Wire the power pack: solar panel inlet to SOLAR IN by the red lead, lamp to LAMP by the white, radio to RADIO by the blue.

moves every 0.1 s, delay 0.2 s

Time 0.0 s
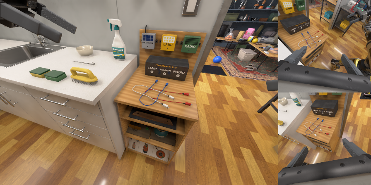C540 R580531298478567571596503527110e628548227 L458512321580558517523496403110e384536277 E501540

hold
R500497500 L500498500
R500491500e500491500 L500491500e500491500
R500483500e500483500 L500483500e500482500
R500477500e500477501 L500476500e501477501
R500475500e501475501 L500474500e501476502
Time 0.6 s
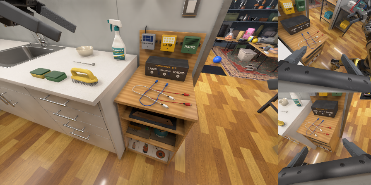C540 R580531298478567571596503527110e628547227 L458511321580558517523496403110e384535278 E501540

R500477500e501477501 L500477500e501478501
R500482500e500482500 L500482500e500482500
R500483500e500483500 L500483500e500483500
R500484500e499484499 L500484500e500484500
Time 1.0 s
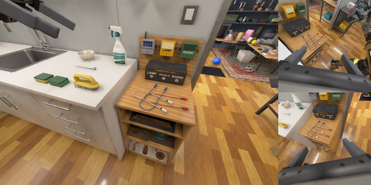C540 R580529298478567570596504527110e629546228 L458510321580558517523496403110e384535278 E501540

R500489500e498489497 L500489500e498486497
hold
hold
hold
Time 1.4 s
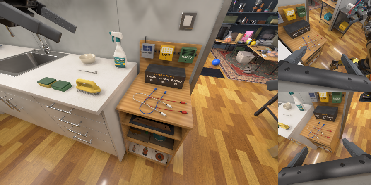C540 R580532298478567571596503527110e628549227 L458513321580558517523496403110e384537277 E501540

hold
hold
B501500497
B504500490
B508500479
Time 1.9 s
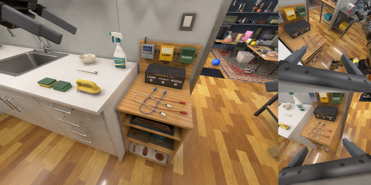C540 R580532298478567571596503527110e628548227 L458513321580558517523496403110e384536278 E501540

R501500500 B512500468
L501500501 B516499457
B520499448
B524499440
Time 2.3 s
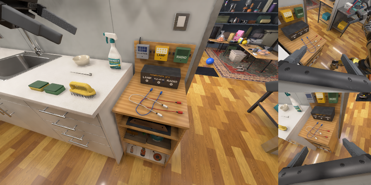C540 R580532298478567571596503527110e628549225 L458513321580558517523496403110e385536281 E501540

L501501501 B526499433
R500500500 B528498427
B529498423
B530497421
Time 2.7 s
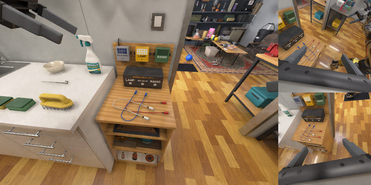C540 R580532298478567571596503527110e628549225 L458513322580558517523496403110e386536282 E501540

B530497421
B529498422
B528498424
B527498429
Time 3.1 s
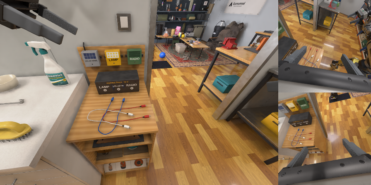C540 R580532298478567571596504527110e628549224 L458513322580558517523496403110e386536282 E501540

B525499435
B522499442
B519499450
B515499460
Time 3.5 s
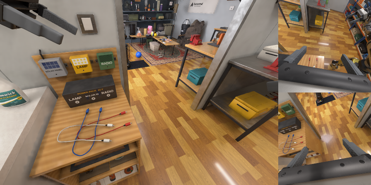C540 R580532298478567571596504527110e628549225 L458513322580558517523496403110e385536281 E501540

B511500471
R499500500 L499499499 B507500482
B503500492
L499500499
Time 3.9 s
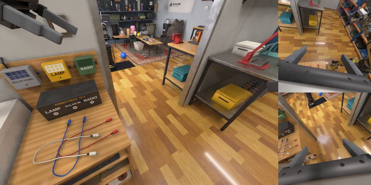C540 R580532298478567571596504527110e628549226 L458513322580558517523496403110e384536278 E501540

R500500500 L499500499
hold
hold
hold
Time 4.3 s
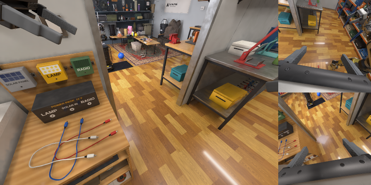C540 R580532298478567571596503527110e628548227 L458513321580558517523496403110e384536278 E501540

hold
E502500
E517502
E546506
E581511
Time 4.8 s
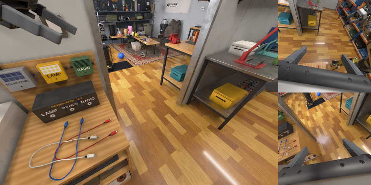C540 R580532298478567571596503526110e628548226 L458513322580558516523496403110e384536278 E501540

E611515
E630518
E633518
E621516
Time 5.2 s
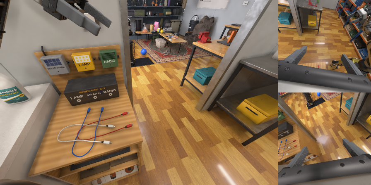C542 R598531267503567574600503492110e619547183 L491512331581558488489496401110e407535315 E521543

E593512
E557508
hold
hold
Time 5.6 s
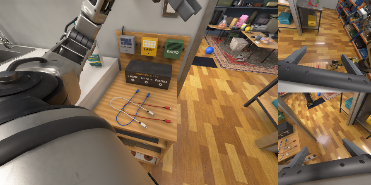C546 R604530217538567563584503446110e582546133 L540511324565558452443496418110e458534350 E549546

hold
hold
hold
hold
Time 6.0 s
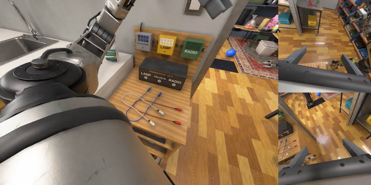C547 R603530211542567561581503441110e576546129 L545510321562558448438496422110e465534352 E553547

L501514502501499502460
L502530503503498505460
L503545505504496508460
L503554506505495509460
L503560507505495509500
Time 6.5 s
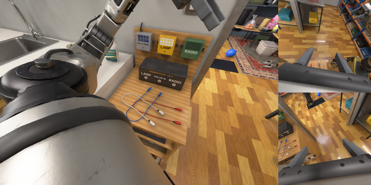C547 R603530211542567561581504441110e576546129 L546522322560564452441495420052e462537352 E553547

L503562507505495510500
L504563507506495510500
L504562507506494510500
L503562507506494509500
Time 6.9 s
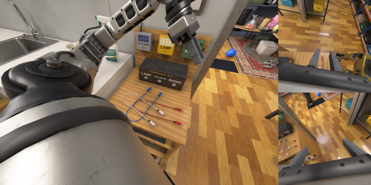C547 R603530211542567561581504441110e576546129 L548548325553576462448493415030e456543350 E553547

L503562508507494509500
L504562508507493509500
L504561507506493509500
L503560506506494508500
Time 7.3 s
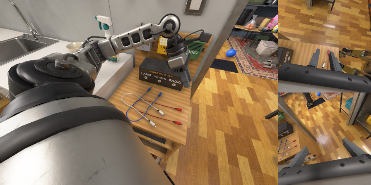C547 R603530211542567561581503441110e576546129 L549575329545585474457495410030e456549349 E553547

L503556506507494507500
L503545506506495506500
L502532504504496504500
L501517502502498502500
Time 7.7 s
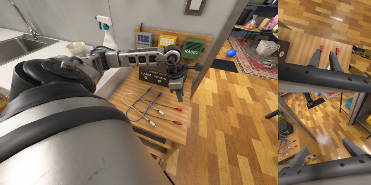C547 R603530211542567561581503441110e576546129 L551599331537592485465499406030e459556347 E553547

L499505500501499501500
hold
hold
L503510500
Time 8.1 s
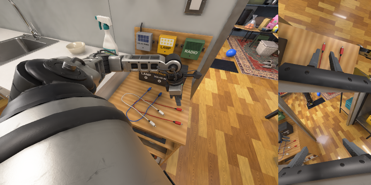C547 R603530211542567561581503441110e576546129 L551603332535593488467500406030e460558347 E553547

L506521500
L507529499
L507530499
L505525498
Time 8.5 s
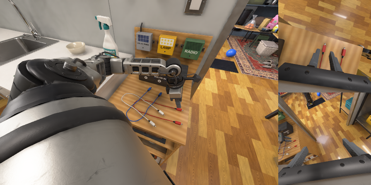C547 R603530211542567561581503441110e576546129 L553611332535593488467500406030e462561345 E553547

L503518499
L501509500
L500503500
hold
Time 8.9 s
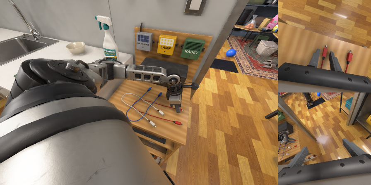C547 R603530211542567561581503441110e576546129 L554619331535593488467500406030e463564344 E553547

hold
L500500500499500500470
hold
L500500500500500500500
hold
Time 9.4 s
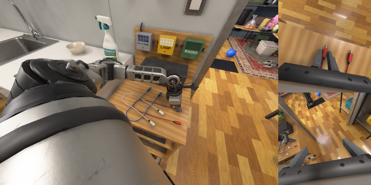C547 R603530211542567561581503441110e576546129 L554619331535593487467499406012e463564344 E553547

L498494502500498501500
L496483505500494501500
L491480513500486503500
L483487523499475506500
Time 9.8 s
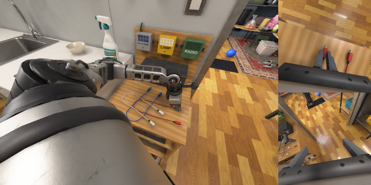C547 R603530211542567561581504441110e576546129 L553616332535593489471499404012e462563344 E553547

L477493530499468506500
L475496532500465505500e484488503
L475496533501464504500
L475496533502463503500
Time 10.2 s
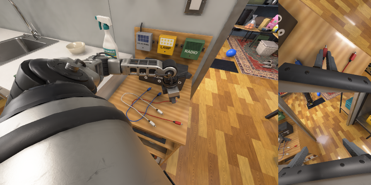C547 R603530211542567561581503441110e576546129 L545612343530595502514498401012e456558346 E553547

L475496532502463502500
L475495532503464500500
L477496532504465498500
L480498531504466497500
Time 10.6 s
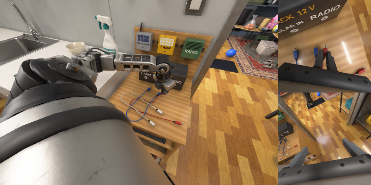C547 R603529211542567561581503441110e576546129 L534610358522596519564501423012e450554346 E553547

L487501527504470496500
L495505520504477496500
L500505512503486498500
L501502505501494499500
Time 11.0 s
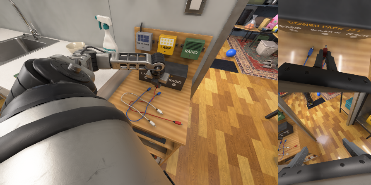C547 R603529211542567561581503441110e576546129 L528610369515593533590500457012e448554345 E553547

hold
L500500500
hold
L502500503
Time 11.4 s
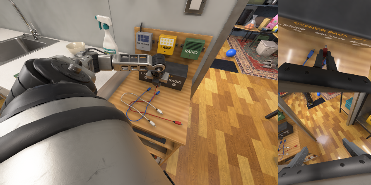C547 R603529211542567561581503441110e576546129 L528611370514593535593500462012e449555345 E553547

L505500510500501500500
L507500513
L505500511
L504500508
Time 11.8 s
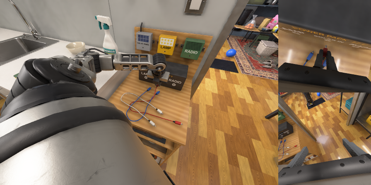C547 R603529211542567561581503441110e576546129 L530611374514593534592500461012e450556345 E553547

L503499508
L504499509
L505500511
L505500511
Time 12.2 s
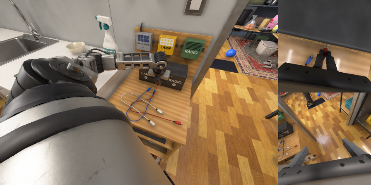C547 R603529211542567561581503441110e576546129 L531611377514593534592500461012e452556346 E553547

hold
L502500505
L500500500
L499500498
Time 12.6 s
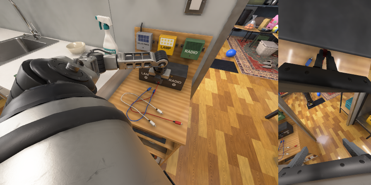C547 R603529211542567561581504441110e576546129 L532611378514593533592500461012e453557346 E553547

hold
hold
L500500498499500501518
hold
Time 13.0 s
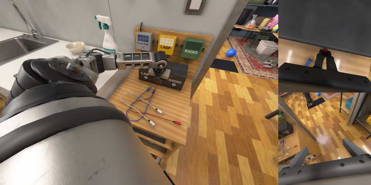C547 R603529211542567561581504441110e576546129 L531611378515593535592500461012e452556346 E553547

L500500499500500500500
hold
L499498499
L499489495500502500500
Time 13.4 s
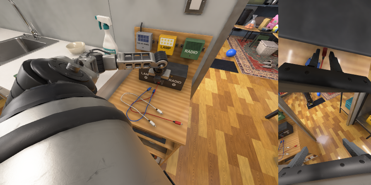C547 R603529211542567561581503441110e576546129 L531611377514593534592500462030e453557346 E553547

L499479489499505500500
L501478476497514501500
L504483463496524502500
L507486456496530501500
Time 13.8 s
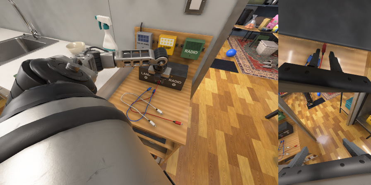C547 R603529211542567561581503441110e576546129 L531604372517593531588499452030e450554346 E553547

L508488454496532500500
L508491454496532498500
L509493454497532497500
L509497454499533496500
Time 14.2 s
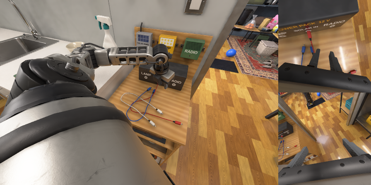C547 R603529211542567561581503441110e576546129 L535599352528595515557496418030e447551346 E553547

L509501454499533494500
L510505455500532492500
L511507455501531491500e499503499
L510509456502529491500
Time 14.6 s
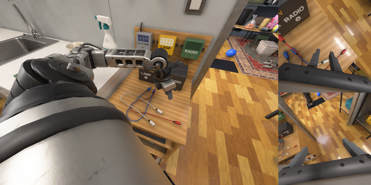C547 R603529211542567561581503441110e576546129 L539598333540592498512493401030e446552346 E553547

L510509460502527490500
L508508468502522491500
L505506477502515493500
L503503488501508497500
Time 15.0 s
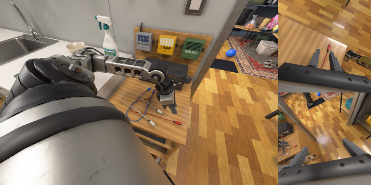C547 R603530211542567561581503441110e576546129 L543602316548586484472498404030e447555345 E553547

hold
L500500500500500500500
hold
hold
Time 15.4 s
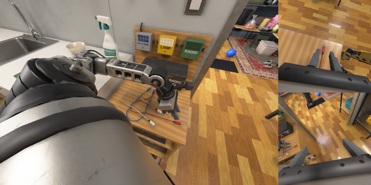C547 R603530211542567561581504441110e576546129 L544603313549585481465500406030e447556344 E553547

L503510499
L506521498
L508528497
L508529497
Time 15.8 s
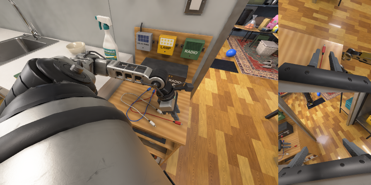C547 R603530211542567561581503441110e576546129 L545608312549585481465500406030e449559344 E553547

L506525497
L504518498
L502510499
hold
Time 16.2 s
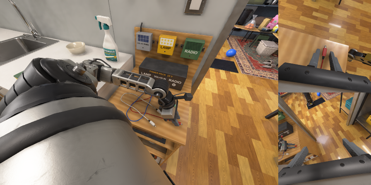C547 R603530211542567561581503441110e576546129 L547618311549585481465500406030e451565342 E553547

hold
hold
L500500500500499500470
hold
hold
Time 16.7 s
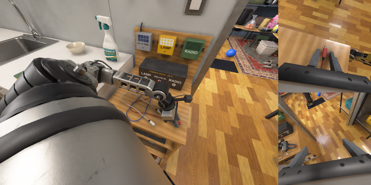C547 R603530211542567561581503441110e576546129 L548619311550585482465500406027e452565342 E553547

hold
L499493502
L497481506500498501500
L490474518500493503500
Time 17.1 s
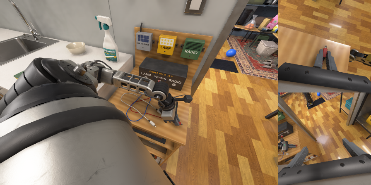C547 R603530211542567561581503441110e576546129 L547618311550585482466500406012e451565342 E553547

L481474534499486505500
L476476545499480506500
L474476550500478507500
L473476550500478506500
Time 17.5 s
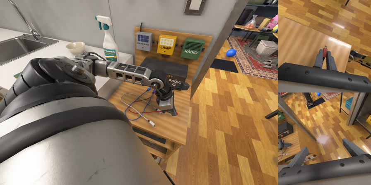C547 R603530211542567561581503441110e576546129 L541607324547588490485497401012e444555344 E553547

L473477550500478505500
L473477551501477504500
L473476551502477503500
L473476550502477503500
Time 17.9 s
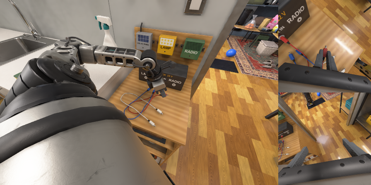C547 R603530211542567561581504441110e576546129 L529597346541591505519498402012e434541343 E553547

L473476550502477502500
L474477551502478501500
L475478551503478500500
L476480550503478499500
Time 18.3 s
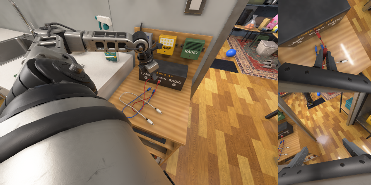C547 R603530211542567561581504441110e576546129 L517586368534592521550501414012e428532341 E553547

L479483550503479498500
L482486550504480497500
L485489549504481497500
L486490548504482497500
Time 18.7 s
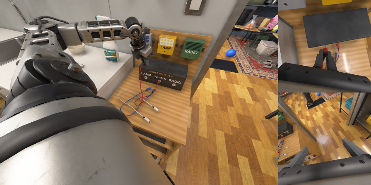C547 R603530211542567561581504441110e576546129 L508579389528590534575502434012e427530340 E553547

L487492547504482497500
L489494542504484496500
L491495533504488497500
L494496521503492498500
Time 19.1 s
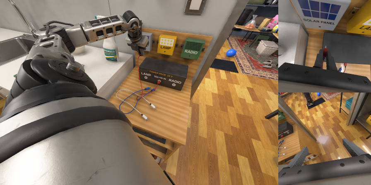C547 R603530211542567561581503441110e576546129 L502575409522587545590500456012e431535343 E553547

L498498509
hold
hold
L500500500
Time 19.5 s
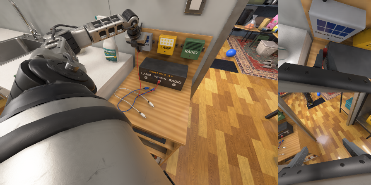C547 R603530211542567561581504441110e576546129 L501574415520585549593500462012e433537343 E553547

hold
L502500504
L507499511e511504505
L508500514e513506505
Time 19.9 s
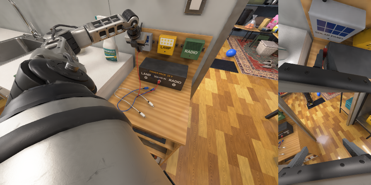C547 R603530211542567561581503441110e576546129 L501574415520585549592500462012e434537344 E553547

L506500511501500500500e512506505
L504500508
L503499508
L504499508
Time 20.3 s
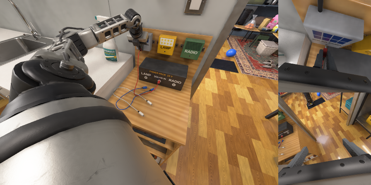C547 R603530211542567561581503441110e576546129 L504574420520585549592500462012e439540346 E553547

L504500510
L504500510
L504500510
L502500505
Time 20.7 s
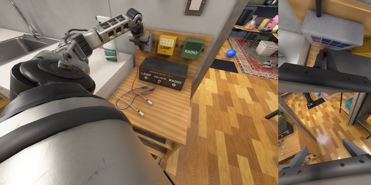C547 R603530211542567561581504441110e576546129 L505574423520585548592500462012e443541347 E553547

L500500500
L499500498
hold
hold
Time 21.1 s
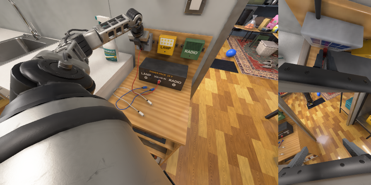C547 R603530211542567561581503441110e576546129 L504574422520585549592500462012e441541346 E553547

L500500498500501500518
hold
hold
L499500500
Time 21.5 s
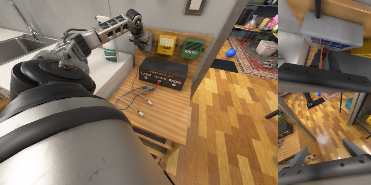C547 R603530211542567561581503441110e576546129 L504574422521584550592500461030e441541346 E553547

L499498499
L497489492499501501500
L496480481498505503500
L497484462497516508500
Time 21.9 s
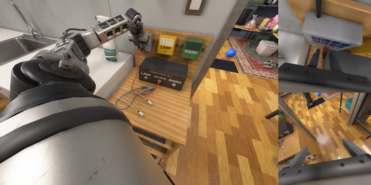C547 R603530211542567561581503441110e576546129 L504573420521585549592500461030e440540346 E553547

L498495446495527512500
L499502438494533514500
L499504436493535513500
L499504435493536511500
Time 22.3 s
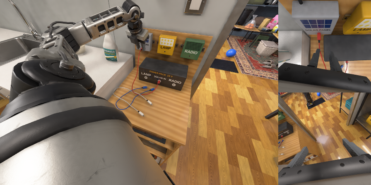C547 R603530211542567561581503441110e576546129 L503569400522590537573510432030e431533342 E553547

L499504435493537509500
L499504436493537507500
L500506437493537505500
L502512443493538503500
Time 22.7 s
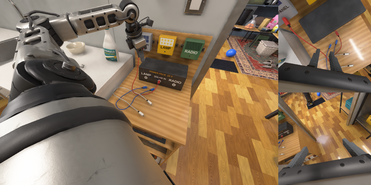C547 R603530211542567561581503441110e576546129 L503570373523596516526510404030e423526337 E553547

L505519451493538501500
L509530462493538499500
L513540472493537497500
L516549482494536495500
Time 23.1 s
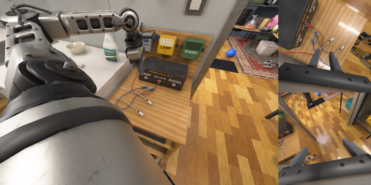C547 R603530211542567561581503441110e576546129 L505578352523597494470502405030e422524336 E553547

L517552489495534493500
L514545494496527493500
L510532496497519495500
L505516497499510497500
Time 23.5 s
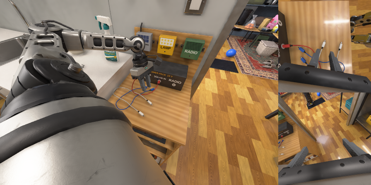C547 R603530210542567561581503441110e576546129 L511599346524594475429499429030e429535341 E553547

L502505499
L499500500500500500500
hold
L500500501
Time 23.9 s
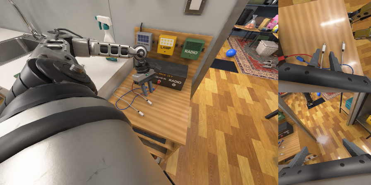C547 R603530211542567561581503441110e576546129 L512603345524593471423500436030e431537342 E553547

L501502500
L502510499
L503520498500499500500
L504528497500498500500
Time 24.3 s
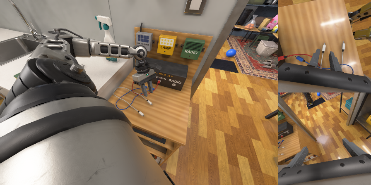C547 R603530211542567561581504441110e576546129 L513605345524593471423500436030e431538342 E553547

L504531496500498500500
L503527497500498500500
L502519498
L501509499
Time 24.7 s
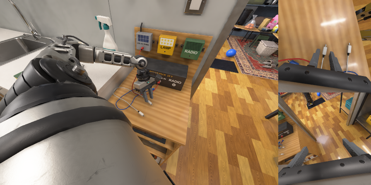C547 R603530211542567561581504441110e576546129 L514617343525593472425500434030e434544343 E553547

L500503500
hold
hold
L500500500500500500470
hold
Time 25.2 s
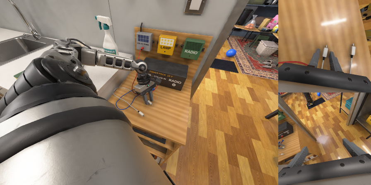C547 R603530211542567561581503441110e576546129 L515619343525593472425500434030e435545343 E553547

hold
hold
L500497500
L499485499500497501500
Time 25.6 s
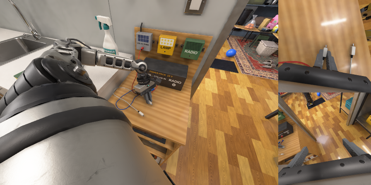C547 R603530211542567561581503441110e576546129 L515619343525593472425500434012e435545343 E553547

L499471498501493502500
L499460497502482505500
L498455495503471508500
L495457498503465508500
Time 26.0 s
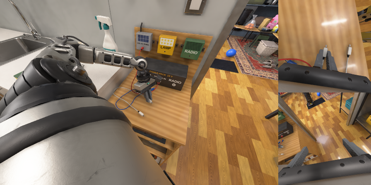C547 R603530211542567561581503441110e576546129 L514611343525594475431499428012e432539342 E553547

L491462504503463507500
L486472513503463505500
L481481522503463503500
L477491531504463502500
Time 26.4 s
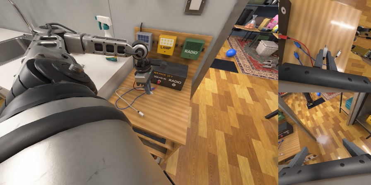C547 R603530211542567561581503441110e576546129 L511593343523597493476498403012e427530340 E553547

L476498538505463500500e485483488
L483507540505463498500
L492514539505463496500
L502523536505464495500
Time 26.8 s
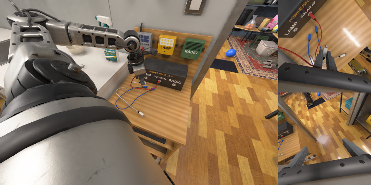C547 R603530211542567561581504441110e576546129 L502590357521597511531504405012e421523335 E553547

L510529532505466494500
L512532528505468493500
L511532524505471492500
L508527517504476493500
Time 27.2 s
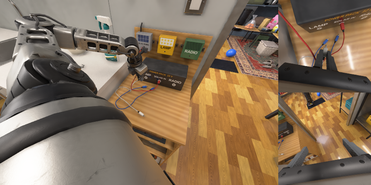C547 R603530210542567561581504441110e576546129 L503600372518594528574505433012e427531340 E553547

L506520512503483494500
L504512506502491497500
L502504502501497499500
hold
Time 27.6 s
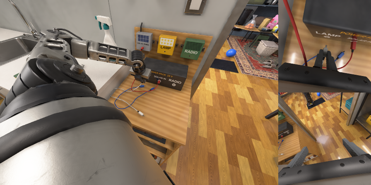C547 R603530211542567561581503441110e576546129 L506611379517591538592500460012e431538342 E553547

hold
L502501506
L504501512
L505500512
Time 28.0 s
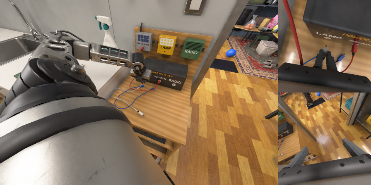C547 R603530211542567561581503441110e576546129 L507611380516591539592500461012e431539342 E553547

L505500509
L504500508
L504500508
L504500510501500499500
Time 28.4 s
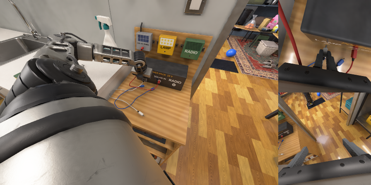C547 R603530211542567561581503441110e576546129 L509611385516591539592500461012e433541343 E553547

L504500511
L504500510
hold
L501500502
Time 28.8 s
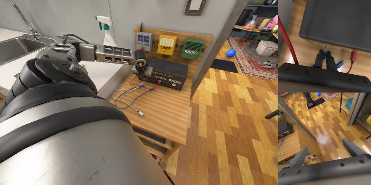C547 R603530211542567561581504441110e576546129 L509611387516591538592500461012e435542344 E553547

L499500499
L499500498
hold
hold
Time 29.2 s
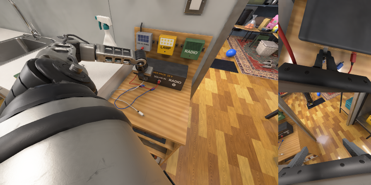C547 R603530211542567561581503441110e576546129 L509611387517590539592500461012e434542343 E553547

L499500498499500501518
hold
hold
L499500498500500500500
hold
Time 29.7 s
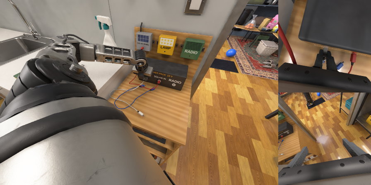C547 R603530211542567561581503441110e576546129 L509611387517590539592500461012e434542343 E553547

hold
L499493497
L497481493499501501500
L494467486498509502500
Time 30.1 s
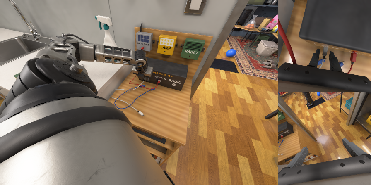C547 R603530211542567561581503441110e576546129 L509611386517590539592500461030e434541343 E553547

L491458478495521504500
L489455472494529506500
L489457467493533505500
L490464462493535504500
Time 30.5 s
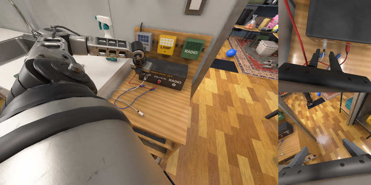C547 R603530211542567561581503441110e576546129 L506596379520593532582502443030e426530340 E553547

L491473457494536502500
L492484451495536500500e482481482
L493492446495536498500
L494499444495536497500
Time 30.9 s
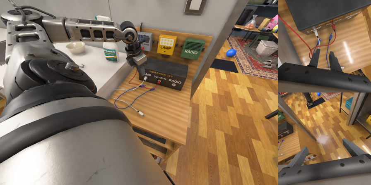C547 R603530211542567561581503441110e576546129 L502582362526596512544499410030e418520332 E553547

L495503444496535495500
L496510450497535493500
L497519459497535491500
L498529471497534489500
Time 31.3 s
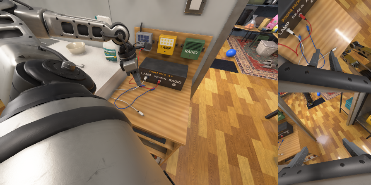C547 R603530211542567561581503441110e576546129 L499582339532594491493493400030e413514325 E553547

L498538482498532488500
L499540491499527488500
L499534496499521490500
L499522499500513494500
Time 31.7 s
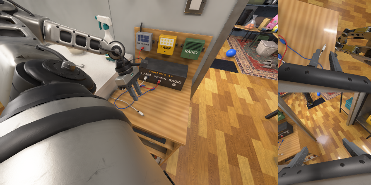C547 R603529211542567561581503441110e576546129 L498595328538588471446496416030e415518328 E553547

L500510500
L500502500
L500500500500500500500
hold
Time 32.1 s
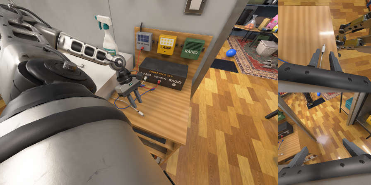C547 R603529211542567561581503441110e576546129 L498603327540585465433500425030e416520331 E553547

hold
L503509498
L506519496
L507527495500501500500
L506529495
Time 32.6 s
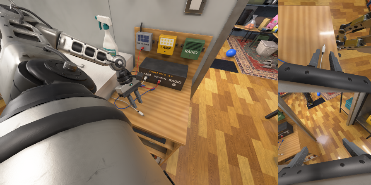C547 R603530211542567561581504441110e576546129 L499606326539585465433500425030e418523333 E553547

L505525496
L503518497
L501509499
L500503500
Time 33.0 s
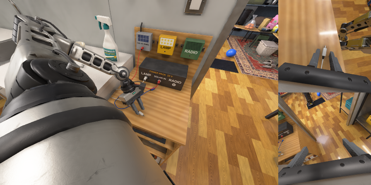C547 R603529211542567561581504441110e576546129 L502617324539585464433500426030e422529337 E553547

hold
hold
L500500500500500500470
hold
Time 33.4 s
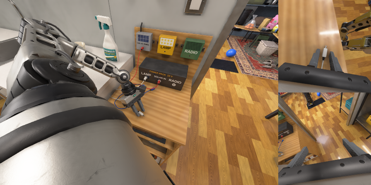C547 R603530211542567561581503441110e576546129 L502619324539585464433500426030e423529337 E553547

hold
hold
L500497501500499500500
L502486504500497501500
L505474510501493503500
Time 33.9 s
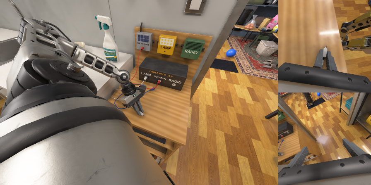C547 R603530211542567561581503441110e576546129 L502619324539585464433500426012e423529337 E553547

L511468524501483508500
L517466537502472511500
L521466544503467512500
L522466545503465510500
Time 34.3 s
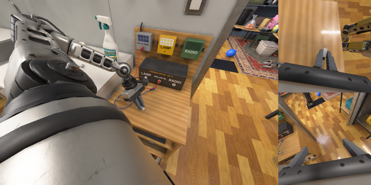C547 R603530211542567561581503441110e576546129 L505607332538588473448496415012e421526336 E553547

L521466546503464508500
L521466546504464506500
L521466546505464503500
L521466545505464501500
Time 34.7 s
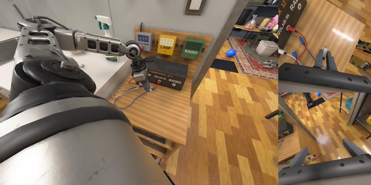C547 R603529211542567561581503441110e576546129 L514593351533594496498496400012e427531340 E553547

L521470545506464499500e529510515
L521476546506465498500e530508514
L520482546506467496500
L520488545506469494500
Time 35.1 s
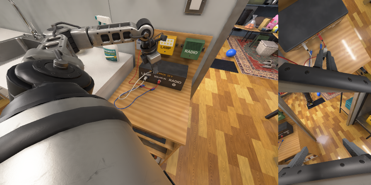C547 R603530210542567561581503441110e576546129 L523579371528594520549504413012e439536346 E553547

L520493545507471493500
L519497543507473492500
L516500536506478492500
L512501527505484494500
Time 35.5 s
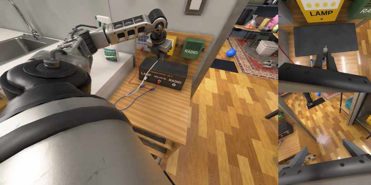C547 R603530211542567561581503441110e576546129 L532574391523589540583504444012e452539350 E553547

L506501515503491497500
L502501505
hold
hold
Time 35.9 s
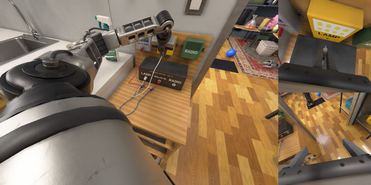C547 R603530211542567561581503441110e576546129 L536574400520585549593500462012e458541351 E553547

hold
L503501507
L506501513500501499500
L506501512
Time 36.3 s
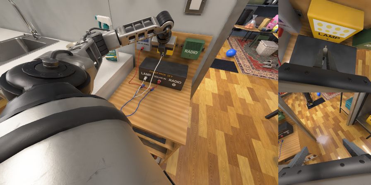C547 R603530211542567561581503441110e576546129 L536574402520585549592500462012e458541351 E553547

L504500509
L504499508
L504500508
L504500509
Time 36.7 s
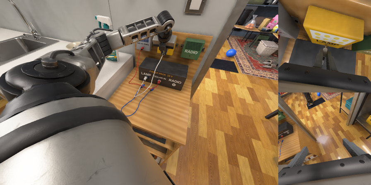C547 R603530211542567561581503441110e576546129 L538574406521585548592499461012e462541351 E553547

L505500511501500500500
hold
hold
L501500502
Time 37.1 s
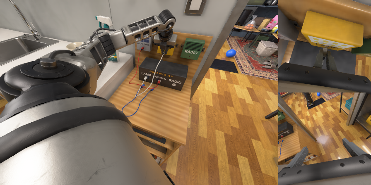C547 R603530211542567561581504441110e576546129 L539574408520586548592500461012e465541352 E553547

L499500499
L499500498
hold
hold
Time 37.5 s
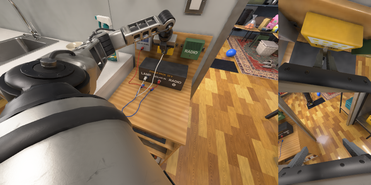C547 R603530211542567561581503441110e576546129 L539574408521585549592500461012e463541351 E553547

L500500498499500500512
hold
hold
hold
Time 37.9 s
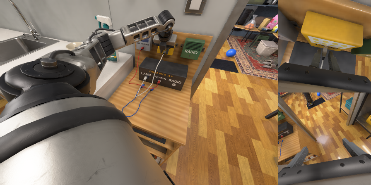C547 R603530211542567561581503441110e576546129 L539574407521585549592499461024e463541351 E553547

L498495496
L494485490
L488485478499500501500
L479497463496500502500
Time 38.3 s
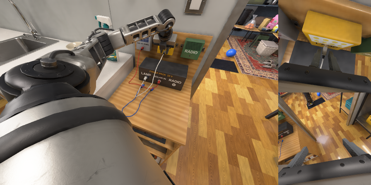C547 R603530211542567561581503441110e576546129 L538571405521585549592499461024e461540351 E553547

L473509453494500502500
L470515449494500503500
L470516448493500503500
L470516448493500503500
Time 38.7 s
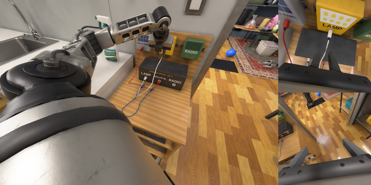C547 R603530211542567561581503441110e576546129 L528573387519588543592500461024e448539349 E553547

L470517448493500503500
L470517448493500503500
L471520450493499503500
L473527452493499503500
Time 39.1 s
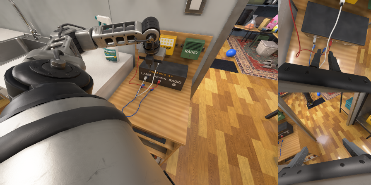C547 R603530211542567561581504441110e576546129 L515580365515592535592500461024e435535344 E553547

L475536456492500503500
L478543462492500503500
L482546470494500503500
L486547477495500502500
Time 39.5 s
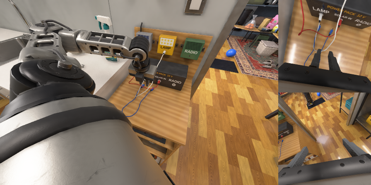C547 R603530211542567561581504441110e576546129 L504594346511596526592500462024e427531340 E553547

L491544485496500501500
L496537495
L500530501
L501525503
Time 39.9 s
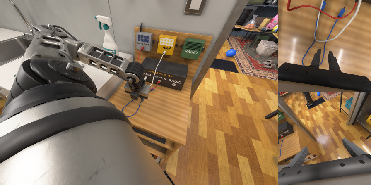C547 R603530211542567561581503441110e576546129 L500613340509597521592500462024e428535341 E553547

L501517502
L500507501
hold
hold
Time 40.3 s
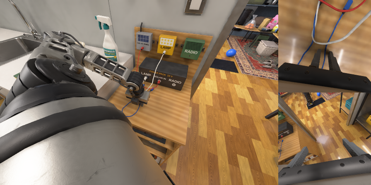C547 R603530211542567561581503441110e576546129 L500620341509597521592500462024e430538341 E553547

L501500500499500500476
hold
L501500500500500500500
L500500500
L504499495
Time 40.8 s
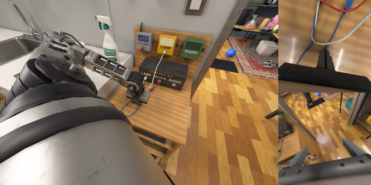C547 R603530211542567561581503441110e576546129 L500620341509598520592499462003e430538341 E553547

L512497487500500501500e512509506
L519496479
L522496475
L523498471
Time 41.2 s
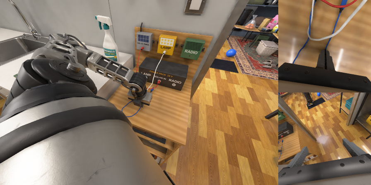C547 R603530211542567561581503441110e576546129 L505619335508598520592500462003e435542343 E553547

L525500469
L527501468
L528501468
L527501467e543526498
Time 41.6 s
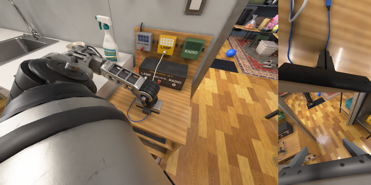C547 R603530211542567561581503441110e576546129 L516619322508598520592500462003e449554346 E553547

L527502467e544523496
L524501471
L519501477499500500500
L512501485
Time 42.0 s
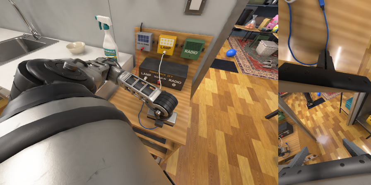C547 R603530211542567561581503441110e576546129 L527619309508598520592501462003e467565344 E553547

L505500493
hold
hold
hold
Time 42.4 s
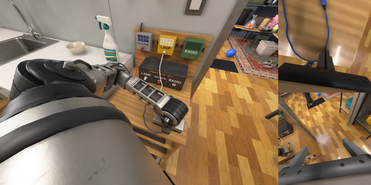C547 R603530211542567561581503441110e576546129 L530619305508598520592500462003e472567342 E553547

L500500500500500500528
hold
hold
hold
L500496501
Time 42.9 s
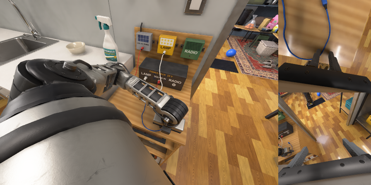C547 R603530211542567561581503441110e576546129 L530619305508598520593500462031e472567342 E553547

L500484502501498500500
L501475511502494500500
L505475531505486500500
L508480550507479500500
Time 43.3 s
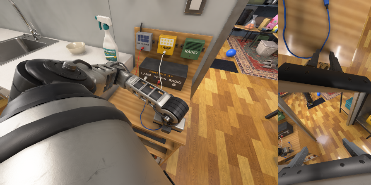C547 R603530211542567561581503441110e576546129 L530615306508598521593500464031e473565343 E553547

L510483557508477499500e498477511
L509484554509479498500e500476510
L507487543507483498500
L505492529505489499500
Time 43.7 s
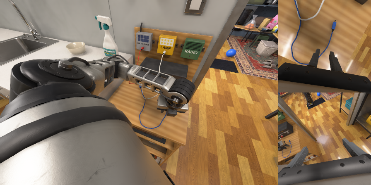C547 R603529211542567561581503441110e576546129 L534606326501595532600502493031e472557347 E553547

L503496515503495499500
L501499504
hold
L500500499500500500500
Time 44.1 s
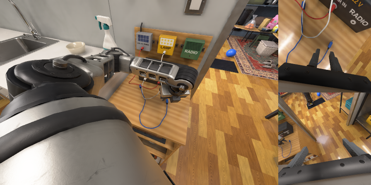C547 R603530211542567561581503441110e576546129 L536603337497593537600500507031e472555348 E553547

L502503502500502500500
L507511510500510500500
L511520516500516501500
L511526517500517501500
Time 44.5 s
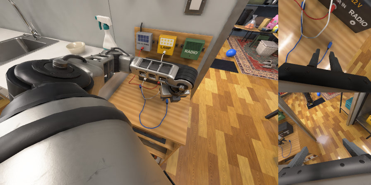C547 R603530211542567561581504441110e576546129 L536604338499593538600500504031e471555348 E553547

L509529513500513500500
L505527508500507499500
L502520503
L500510501
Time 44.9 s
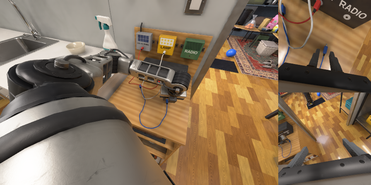C547 R603530211542567561581503441110e576546129 L540616344506593537599501483031e469557347 E553547

L500503500
hold
hold
L500500500500500500469
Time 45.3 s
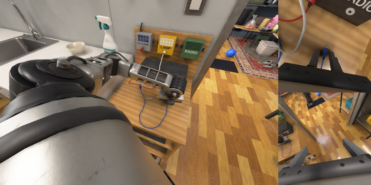C547 R603530211542567561581503441110e576546129 L541619345507593537598500482031e469558347 E553547

hold
hold
hold
L501496501
L503486505500502500500
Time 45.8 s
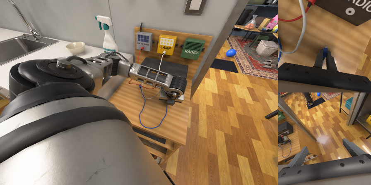C547 R603530211542567561581503441110e576546129 L541619345507593537598500482012e469558347 E553547

L508479513500505500500
L516483527500510500500
L521490536500513500500
L519494533500512500500
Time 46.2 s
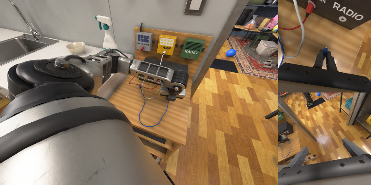C547 R603530211542567561581503441110e576546129 L544613351509593536597500474012e469555348 E553547

L514495523500509499500
L507497511
hold
L500500500501500500500
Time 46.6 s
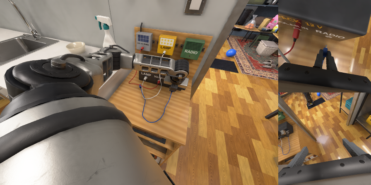C547 R603530211542567561581503441110e576546129 L550611361514593534592500462012e471553349 E553547

hold
hold
L503501506
L505501512499501500500
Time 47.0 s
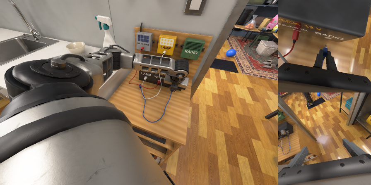C547 R603530211542567561581503441110e576546129 L550611361515592535592500462012e471553349 E553547

L505500513
L504500509500500500500
L504500508
L504500508
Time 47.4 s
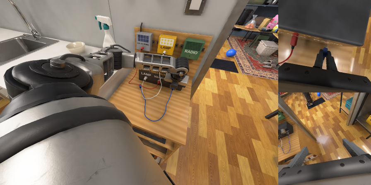C547 R603530211542567561581503441110e576546129 L552611366515593534592500461012e472553349 E553547

L504500510
L505500511
L504501510
hold
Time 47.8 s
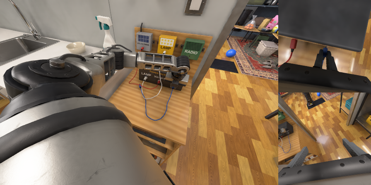C547 R603530211542567561581503441110e576546129 L553611368514593533592500461012e474553349 E553547

L501501502
L499501499
L499500498
hold
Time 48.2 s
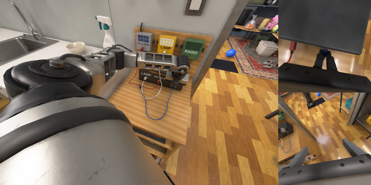C547 R603530211542567561581504441110e576546129 L553611369514593535592500461012e474553348 E553547

hold
L499500498500500500512
hold
hold
hold
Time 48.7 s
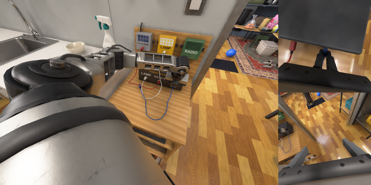C547 R603530211542567561581503441110e576546129 L553611368515593535592500461024e473553348 E553547

L500498499
L497488494499499501500e498491503
L492477486499498500500e494488504
L480477471498495500500
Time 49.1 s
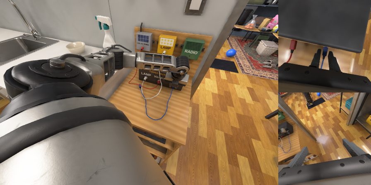C547 R603530211542567561581503441110e576546129 L553610367515593535592500461024e473552349 E553547

L469483457496491501500
L463488451495488501500
L459491451494487501500
L452499460494487502500
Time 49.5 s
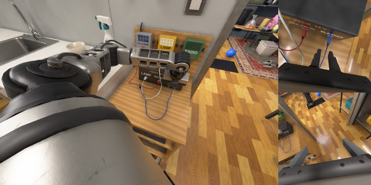C547 R603530211542567561581503441110e576546129 L543601353511594532596499470024e465549350 E553547

L445508471495487502500
L444518484495488502500
L448525493496489502500
L465531500497493502500
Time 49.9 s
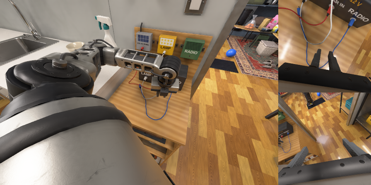C547 R603530211542567561581504441110e576546129 L522602338504596527599499489024e450547348 E553547

L483533504498497501500
L494530505
L498523504
L500513502
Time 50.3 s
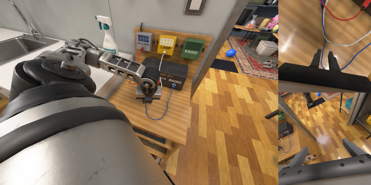C547 R603530211542567561581504441110e576546129 L509615338500597523600500498024e442547346 E553547

hold
hold
hold
L500500500500500500476
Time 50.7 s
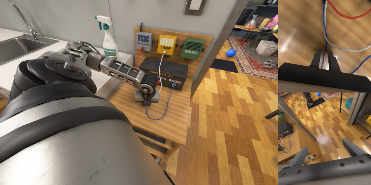C547 R603530211542567561581503441110e576546129 L509620339500597523600500498024e442548345 E553547

hold
hold
hold
L503499494
L508498484501499500500e512504504
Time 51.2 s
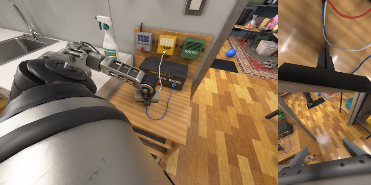C547 R603530211542567561581503441110e576546129 L509620339500597523600500498002e442548345 E553547

L513498476e519511504
L514498472e522516502
L515499469e525519501
L516498469e528519500
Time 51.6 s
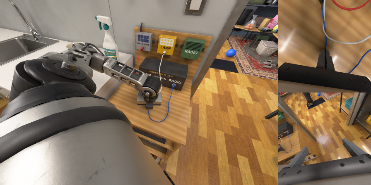C547 R603530211542567561581503441110e576546129 L513619332500597524600500499002e449552346 E553547

L519499469e532519499
L522499469
L525500470
L529501471
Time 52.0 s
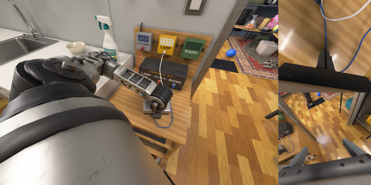C547 R603530211542567561581503441110e576546129 L521619318500597524600500499002e464561346 E553547

L531501472
L532501472e545509488
L529501476e541501490
L524501481e531500491
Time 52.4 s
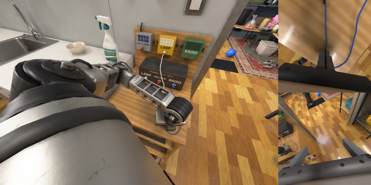C547 R603530211542567561581503441110e576546129 L533619306500597524600501499002e483568340 E553547

L515501487
hold
L501500499
hold
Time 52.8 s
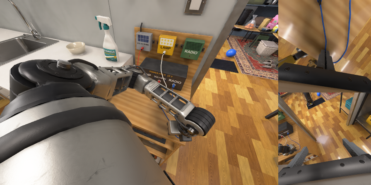C547 R603530211542567561581503441110e576546129 L542619299500597524600501499002e492568337 E553547

hold
L500500500500500499528
hold
L500500500500500500500
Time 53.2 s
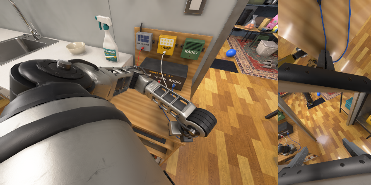C547 R603530211542567561581503441110e576546129 L542619299501597524600500499024e492568337 E553547

hold
L500494500
L499484500500499500500e507486506
L496478510502496501500e507473513
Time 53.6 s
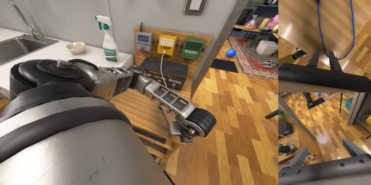C547 R603530211542567561581504441110e576546129 L542618299500597524600500499030e492568337 E553547

L491479527505490502500e497470516
L487483541507486502500e487470517
L485486548508484502500e482471517
L486487549509483502500
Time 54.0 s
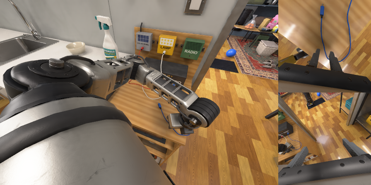C547 R603530211542567561581504441110e576546129 L538610309495595530599501511030e491556344 E553547

L487488547509484502500
L488490540508487501500
L491492531507491501500
L494495519505494501500
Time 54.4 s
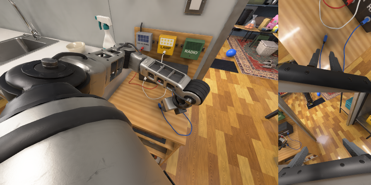C547 R603530211542567561581503441110e576546129 L533605328485591539594501534030e482549348 E553547

L498498508
hold
hold
hold
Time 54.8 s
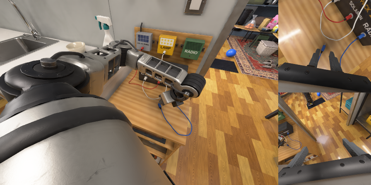C547 R603530211542567561581503441110e576546129 L531603333482589542592500539030e480548349 E553547

L498510502500506500500
L496521505500511500500
L494528507500513500500
L495529507500513500500
L497525505500508500500
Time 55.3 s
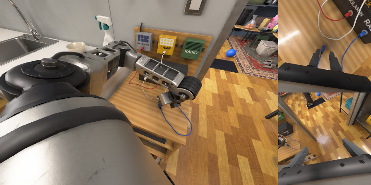C547 R603530211542567561581503441110e576546129 L530609335487589544596500529030e477550349 E553547

L498518503500503500500
L500510501
hold
hold
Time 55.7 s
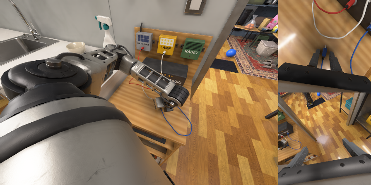C547 R603530211542567561581503441110e576546129 L529619337491589545598500519030e474552349 E553547

hold
L499500500500500500470
hold
L500500500
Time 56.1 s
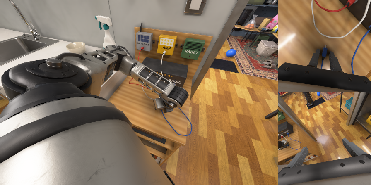C547 R603530211542567561581503441110e576546129 L529619337491589545598500519012e474552349 E553547

hold
L501493501
L503482502500501500500e500490503
L510471509500504500500e500483505
L520465519499508500500e501479505
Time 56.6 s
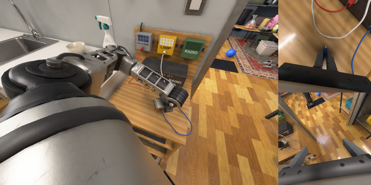C547 R603530211542567561581503441110e576546129 L529617337491589545598500519012e474550349 E553547

L527461527498511500500
L530460530499512500500
L531460530500513499500
L531461530500513499500
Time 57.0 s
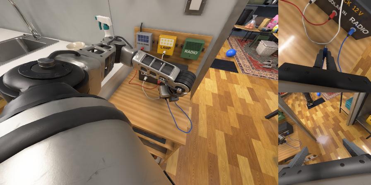C547 R603530211542567561581503441110e576546129 L538602346497590544600500506012e475542351 E553547

L531464532500513500500
L531468534500513500500
L530473536500512499500
L529478537501512499500
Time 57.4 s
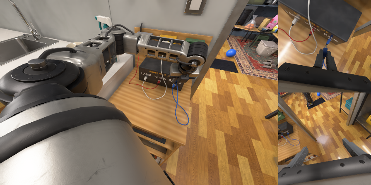C547 R603530211542567561581503441110e576546129 L551586359505590544599500487012e479535351 E553547

L527483538501512500500
L526487538502511500500
L523491534502509499500
L518494527502507499500
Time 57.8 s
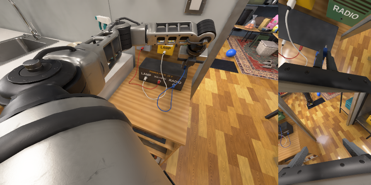C547 R603530211542567561581503441110e576546129 L564577376513590542595500470012e485532350 E553547

L511497518501505499500
hold
L501500501
hold
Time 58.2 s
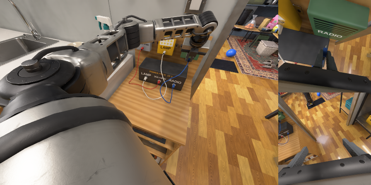C547 R603530211542567561581503441110e576546129 L570574386518589542592499461012e489531349 E553547

hold
hold
hold
hold
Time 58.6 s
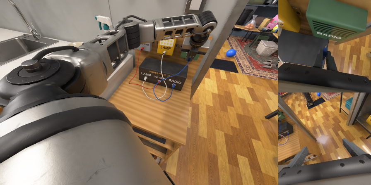C547 R603530211542567561581503441110e576546129 L570574386518589542592499461012e489531349 E553547

hold
hold
hold
hold
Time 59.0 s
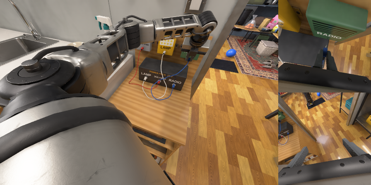C547 R603530211542567561581503441110e576546129 L570574386518589542592499461012e490531349 E553547

L501500501
L503501507500500501500
L506502513
L506501513
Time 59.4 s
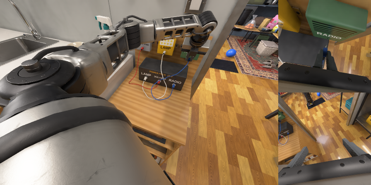C547 R603530211542567561581503441110e576546129 L571575387518589542592500461012e491531349 E553547

L504500509
L503499508
L503500508
L504501510
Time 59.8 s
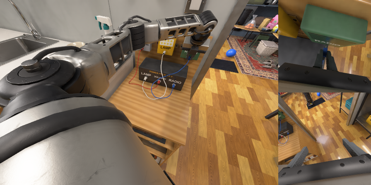C547 R603530211542567561581503441110e576546129 L573575391517589542592500461012e494531348 E553547

L504501511
L504501510
hold
L501501502
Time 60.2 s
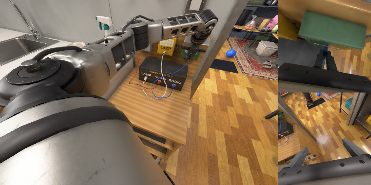C547 R603530211542567561581503441110e576546129 L574575394517590541592500461012e497531347 E553547

L499501499
L499501498501500500500
hold
hold
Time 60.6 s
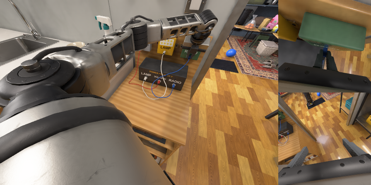C547 R603530211542567561581503441110e576546129 L573575393517589542592500461012e496531347 E553547

L499501498499500500533
hold
hold
hold
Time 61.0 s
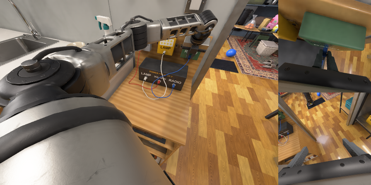C547 R603530211542567561581503441110e576546129 L573575393517589542592500462044e495531347 E553547

L499493497
L496481490
L490473477e484485505
L484473461
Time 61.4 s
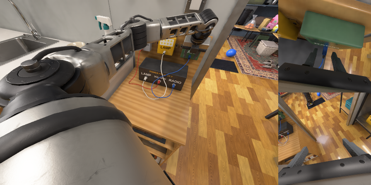C547 R603530211542567561581503441110e576546129 L573571391517589542592500461045e494530347 E553547

L479476451
L478476447
L480480452
L484485462
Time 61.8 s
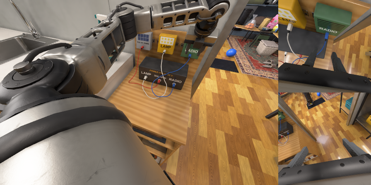C547 R603528211542567561581503441110e576545129 L565559372518589542592500461045e484523350 E553547

L489491476
L496496489
hold
L500500500
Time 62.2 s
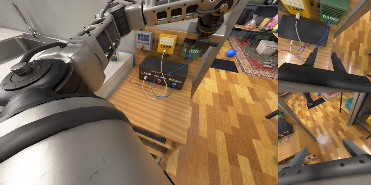C547 R603528211542567561581503441110e576545129 L560554360517589542592500462045e481521351 E553547

hold
hold
hold
hold
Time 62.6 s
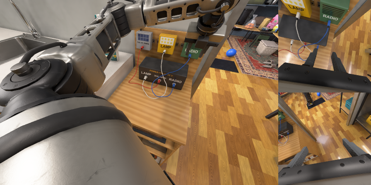C547 R603528211542567561581503441110e576545129 L560554360517589542592500462045e481521351 E553547

hold
hold
hold
hold
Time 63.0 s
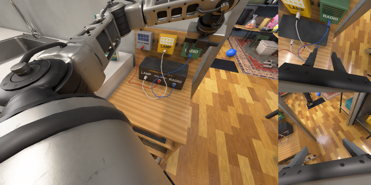C547 R603528211542567561581503441110e576545129 L560554360517589542592500462045e481521351 E553547

done
